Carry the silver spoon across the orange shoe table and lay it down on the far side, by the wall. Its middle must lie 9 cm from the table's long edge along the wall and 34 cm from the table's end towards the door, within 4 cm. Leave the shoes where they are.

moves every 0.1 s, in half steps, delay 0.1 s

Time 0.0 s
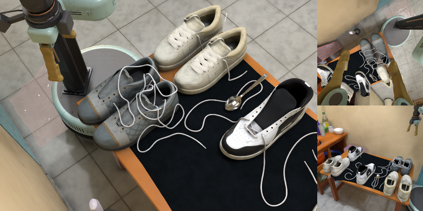C562 R445661367500600500513500599100e444626412

hold
R500504500e500504500
R500516500e500516500
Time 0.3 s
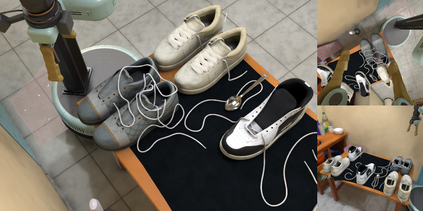C562 R445661367500600500513500599100e444626412

R500530500e500530500
R500542500e500532504
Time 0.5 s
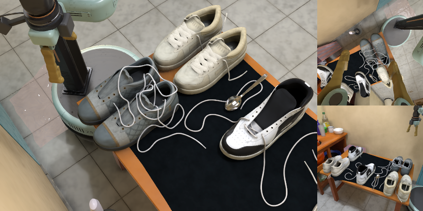C562 R445664367500600500513500599100e444627412

R501552502e499524514
R501550502e500530512
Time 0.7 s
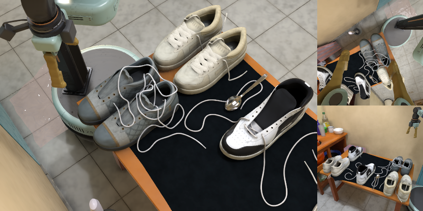C562 R445669367500600500513500599100e444631413

R500544500e500538504
R500540500e500540500
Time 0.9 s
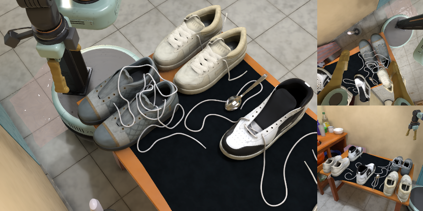C562 R445674367500600500513500599100e444634414

R500540500e500540500
R500538500e500542500
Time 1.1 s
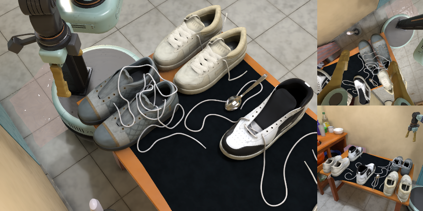C562 R445679367500600500513500599100e444638414

R500538500e499542498
R500540500e500540500
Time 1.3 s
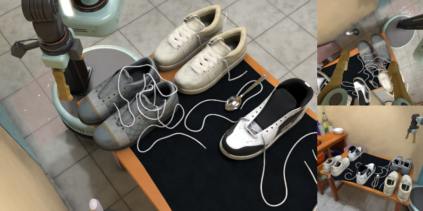C562 R445683367500600500513500599100e444642414

R500538500e500540500
R501530502e501548493
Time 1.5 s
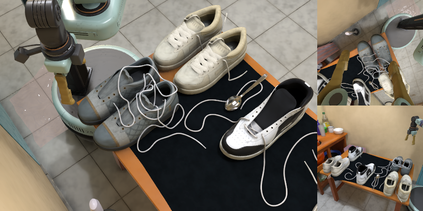C562 R445687367500600500513500599100e444647414

R501516502e499546487
Re500524491
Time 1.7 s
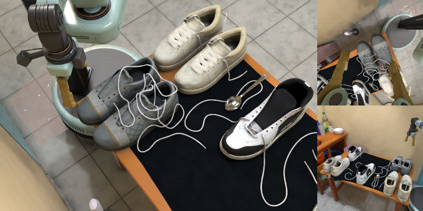C562 R445690367500600500513500599100e444651413

hold
hold
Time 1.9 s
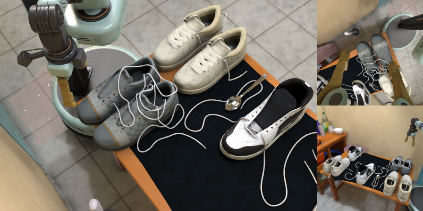C562 R445690367500600500513500599100e444655412

hold
R525502504498494496460
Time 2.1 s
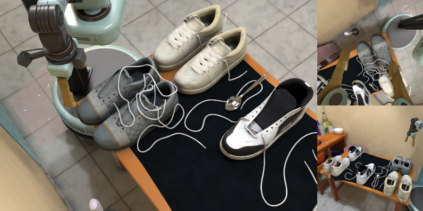C562 R445690367500600500513500599100e444655412

R556502510496486493460
R585502517492480490460
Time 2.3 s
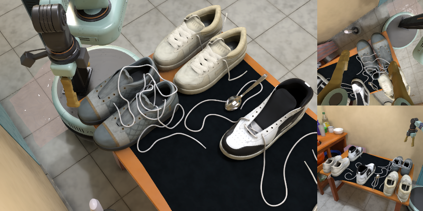C562 R449690368502600499510500599100e445653414

R600504520491478487500
R608508522491476484460
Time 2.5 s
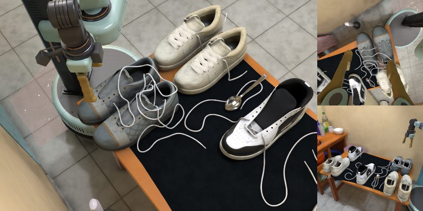C562 R458691370505600497502503600076e448648418

R608510522491474484466
R608512522490474482500
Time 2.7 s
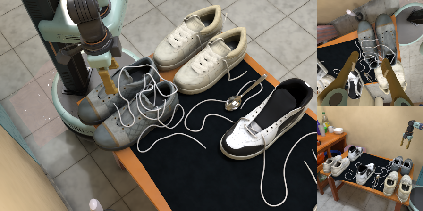C562 R470692372510599494494506600060e451645423

R609514524490474482500
R609518524491474484500
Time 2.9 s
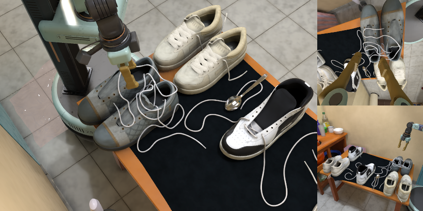C562 R481693375517598492485511598033e453644426

R608522522491474484500
R608526522491474484500
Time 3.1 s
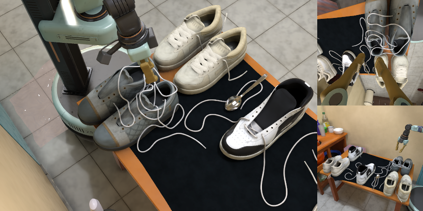C562 R493695378522597491476515596028e456643428

R607528523490474482500
R604532523490474482500
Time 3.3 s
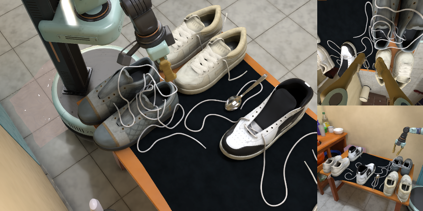C562 R504698380528596490468519593028e459644429

R603536521491474484500
R603542521491474484500
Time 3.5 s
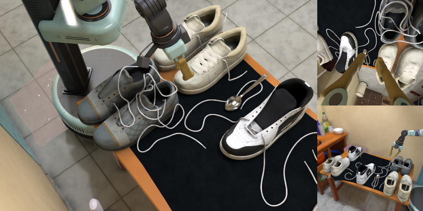C562 R515702383534593490460524589028e463645429

R600548520490474482500
R597552518490474482500
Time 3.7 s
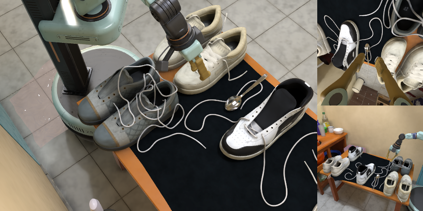C562 R526706385540591490454529584028e467648428

R591558516491474484500
R586568514491474484500
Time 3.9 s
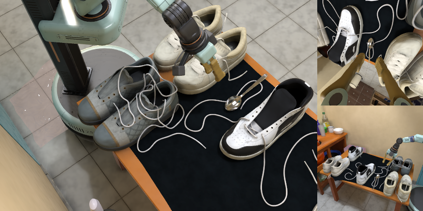C562 R536712387545589492448534578028e471651427

R577576512491476484500
R561574507493482488500
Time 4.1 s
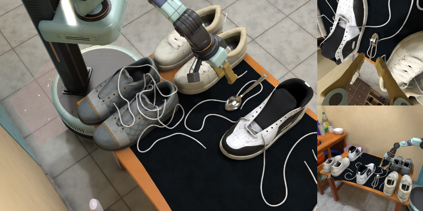C562 R544720389550586494442539572028e476656426

R545566503495490491500
R530552500497496495500
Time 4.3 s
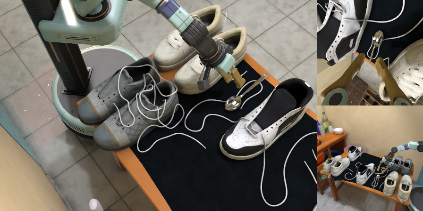C562 R550728390554584495440542567028e480662424

R517536498
R506520499
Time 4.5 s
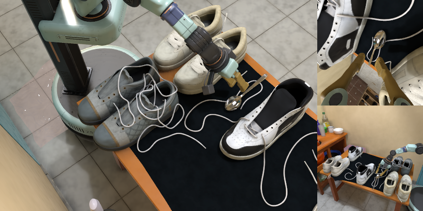C562 R553733390555584495440544567028e482667423

hold
hold
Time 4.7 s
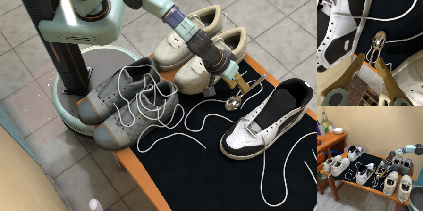C562 R553734390555583495440544567028e483669423

hold
R512514505500498500485
R522530511501496502500
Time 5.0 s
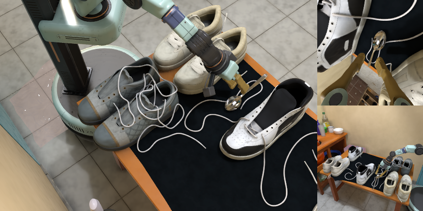C562 R553734390555583495440544567028e483669423

R524540510501496502500
R517540506500496500500
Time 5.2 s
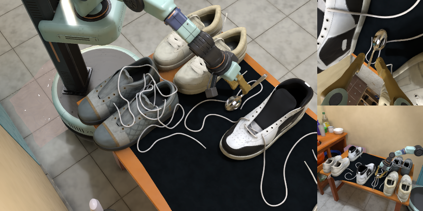C562 R556737391555584496439544566028e485673423

R514534504
R513528502
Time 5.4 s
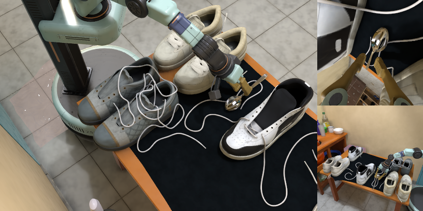C562 R558742392554584497437543565014e486678423

R507520501
R504512500
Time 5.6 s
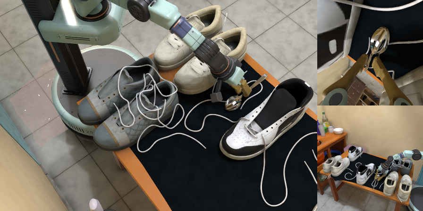C562 R559745392554584497437543565013e487682423

R502506499
hold
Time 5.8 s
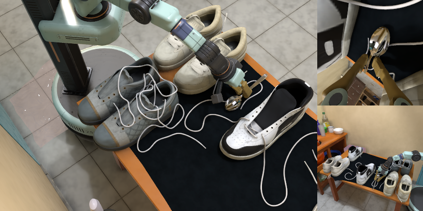C562 R559746392555584497437543565013e487683423

hold
R500502500501500502487
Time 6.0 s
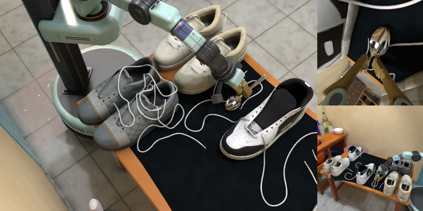C562 R559746392555584497437544565013e487684423

hold
hold
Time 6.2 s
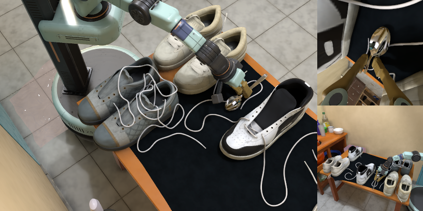C562 R559746392554584497437543565013e487684423

hold
hold
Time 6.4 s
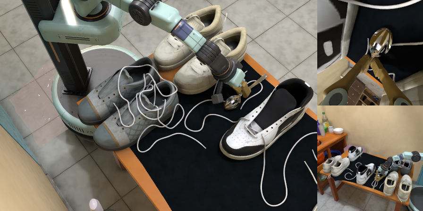C562 R559746392554584497437543565005e487684423

hold
hold
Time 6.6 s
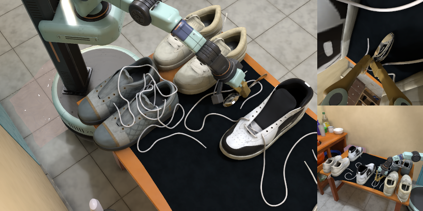C562 R559747392554584497437543565001e488684423

hold
R497490499
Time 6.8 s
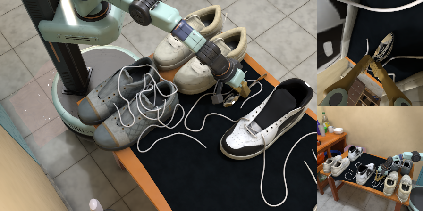C562 R559747392554584497437543565001e487684423

R496480500
R489466501
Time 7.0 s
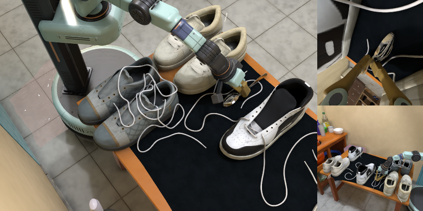C562 R559745392554584497437543565001e487684423

R487456501
R485454502
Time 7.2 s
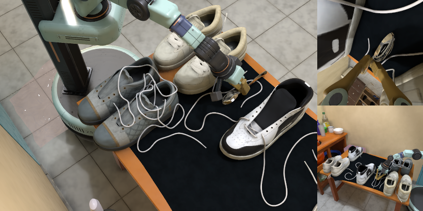C562 R558741392554584497437543565001e487679423

R488460502
R492474502
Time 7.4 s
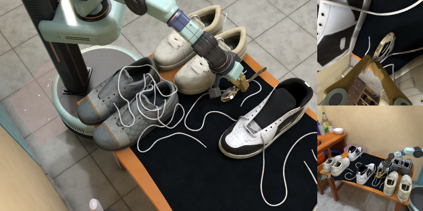C562 R557737392554584497437543565001e486674423

hold
hold
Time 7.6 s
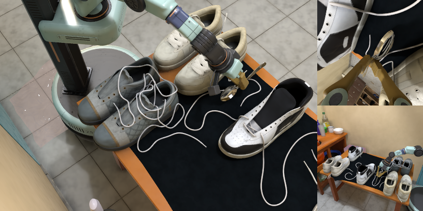C562 R556735392554584497437543565001e485672424

hold
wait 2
R497494504490498494500
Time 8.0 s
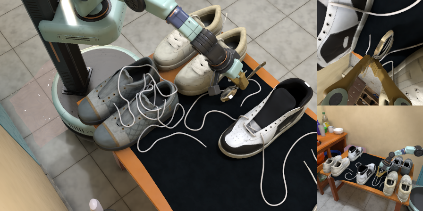C562 R556735392554584497437543565001e485672423

R497490506482494487500
R495488507476492486500
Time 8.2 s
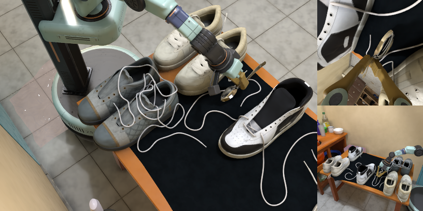C562 R556734392556583495437546563001e484670424

R495492507476492486500
R496498505479494487500
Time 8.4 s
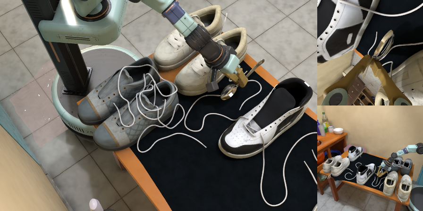C562 R556733393561579490439554557001e483664426

R495500503483494489500
R496502500488496495500
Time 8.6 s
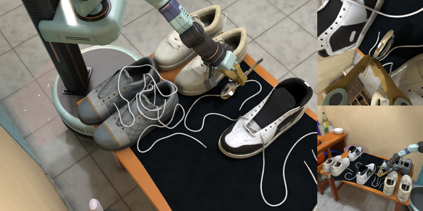C562 R555733394565575485440562551001e482661427

hold
hold
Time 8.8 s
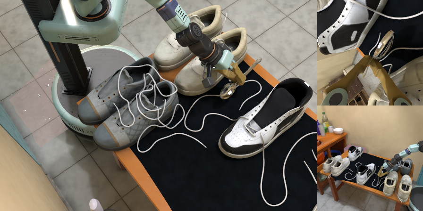C562 R555733394567572483441566547001e481661428

hold
R482488485
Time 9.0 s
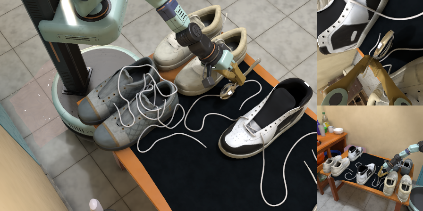C562 R555733394567572483441566547001e481661428

R465476465
R447468445500502500500
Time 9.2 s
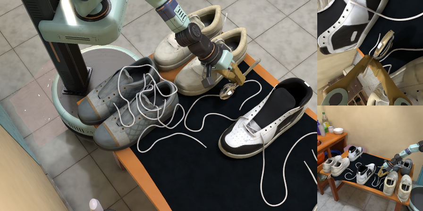C562 R553732393567572483441566547001e481660427

R435468436501506502500
R428470432505516504500
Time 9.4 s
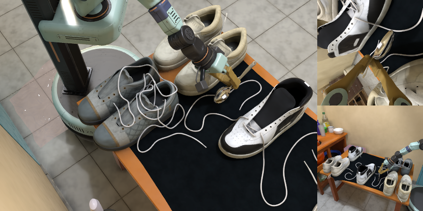C562 R548729387567572482441566547001e477658425

R426476429509530504500
R425482427510536506500
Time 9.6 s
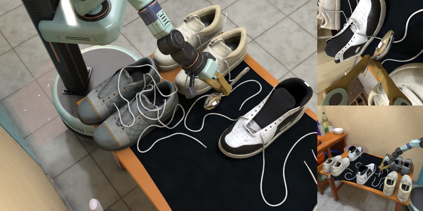C562 R540725380565573480443564551001e473655423

R424486425509538509500
R423492426509538509500
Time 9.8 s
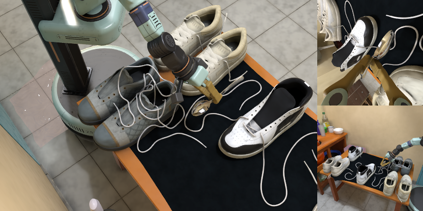C562 R533723372561575475449561560001e469654422

R423498426511538508500
R424506425511538508500
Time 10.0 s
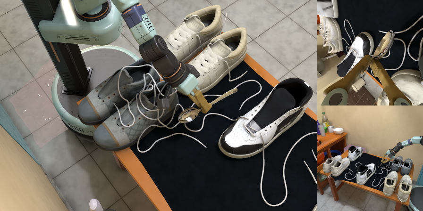C562 R524722364555578470456558569001e466654420

R424514425509538509500
R427526426508538507500
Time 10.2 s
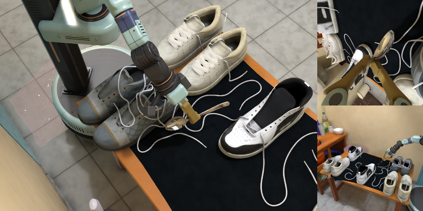C562 R516723356549581467464553577001e464656417

R430538427508538507500
R440554433508536507500
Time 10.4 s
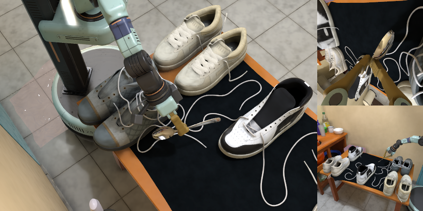C562 R509725349543583464474550583001e463659413

R449564441507530505500
R466566455504518503500
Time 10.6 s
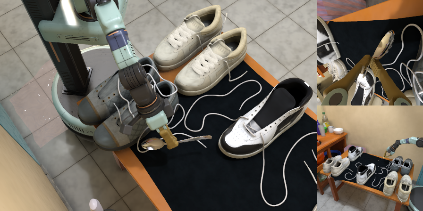C562 R502730341536585462484546587001e462666409

R481560469
R493548483
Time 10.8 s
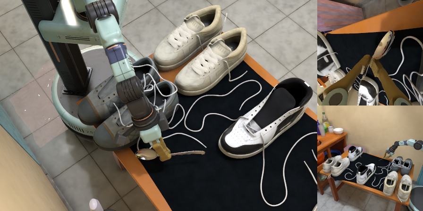C562 R498737336532586461490544589001e461674405

R500534491498500501500
R502522495
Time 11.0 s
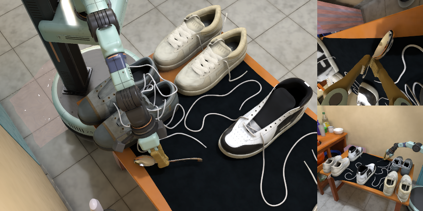C562 R497743334532586461490544589001e461680404

R501514497
hold
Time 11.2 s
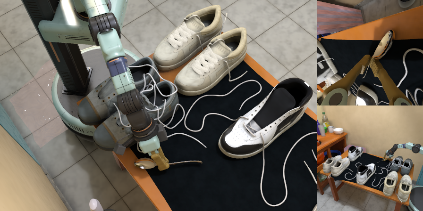C562 R497745334532586461490544589001e461683404

R500502500
hold
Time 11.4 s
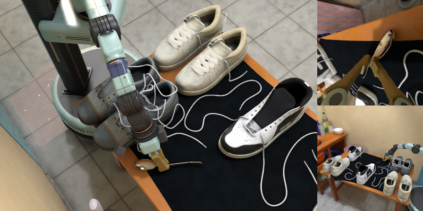C562 R497746334532586461490544589001e461683403

hold
R500500500500500500510
R500500500500500500508
hold
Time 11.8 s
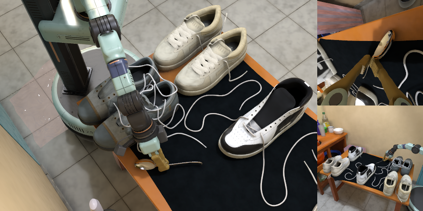C562 R497746334532586460490545589001e462683403

hold
R500498500500500500510
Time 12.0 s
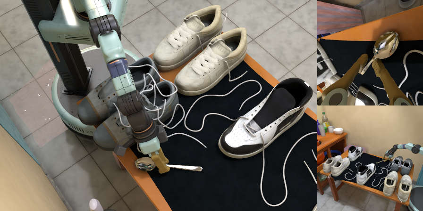C562 R497746334532586460490544589014e462683403

R498494505
R496486509500500500526
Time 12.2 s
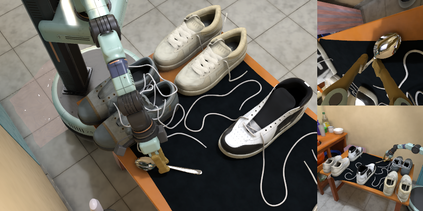C562 R497746334532586461490544589014e462683403

R492470511
R491454512500500500540
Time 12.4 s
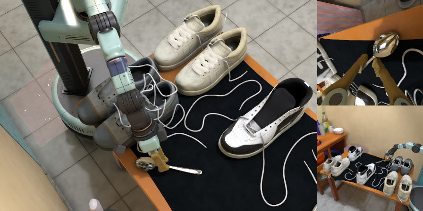C562 R497745334532586460490545589014e461680404

R493430516500500500529
R495412519501500502513
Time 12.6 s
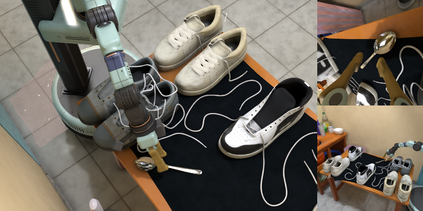C562 R496740336532586460490545589052e461674405

R495410521
R495420519
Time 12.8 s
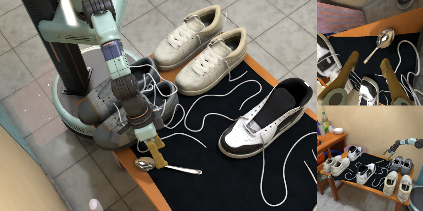C562 R495731338531586460490545589065e460667408

R497452511
hold
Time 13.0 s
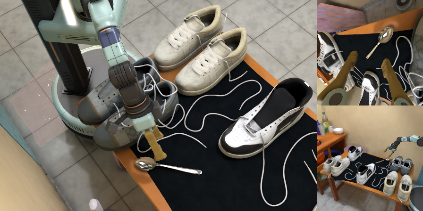C562 R494722340531586460490545589065e459662410

hold
hold
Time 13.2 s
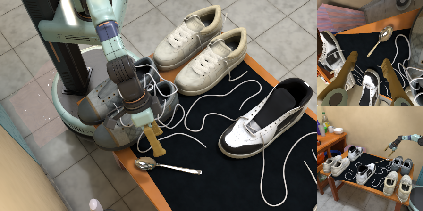C562 R494720340531586460490544589065e459661411

hold
hold
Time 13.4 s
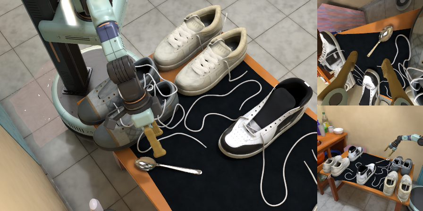C562 R494720340531586461490544589065e459661411

hold
hold
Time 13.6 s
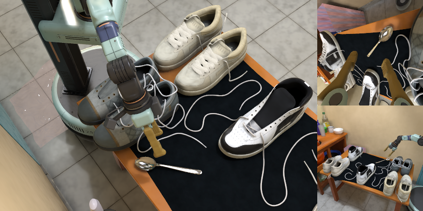C562 R494720340531586461490544589065e459661411

hold
hold
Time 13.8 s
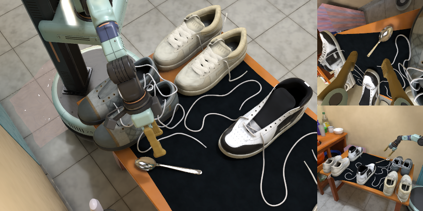C562 R494720340531586461490544589065e459661411

hold
hold
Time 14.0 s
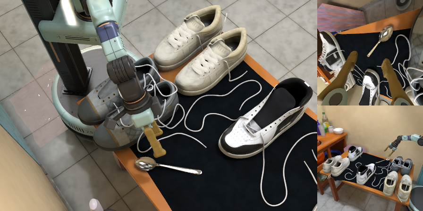C562 R494720340531586461490544589065e459661411

done
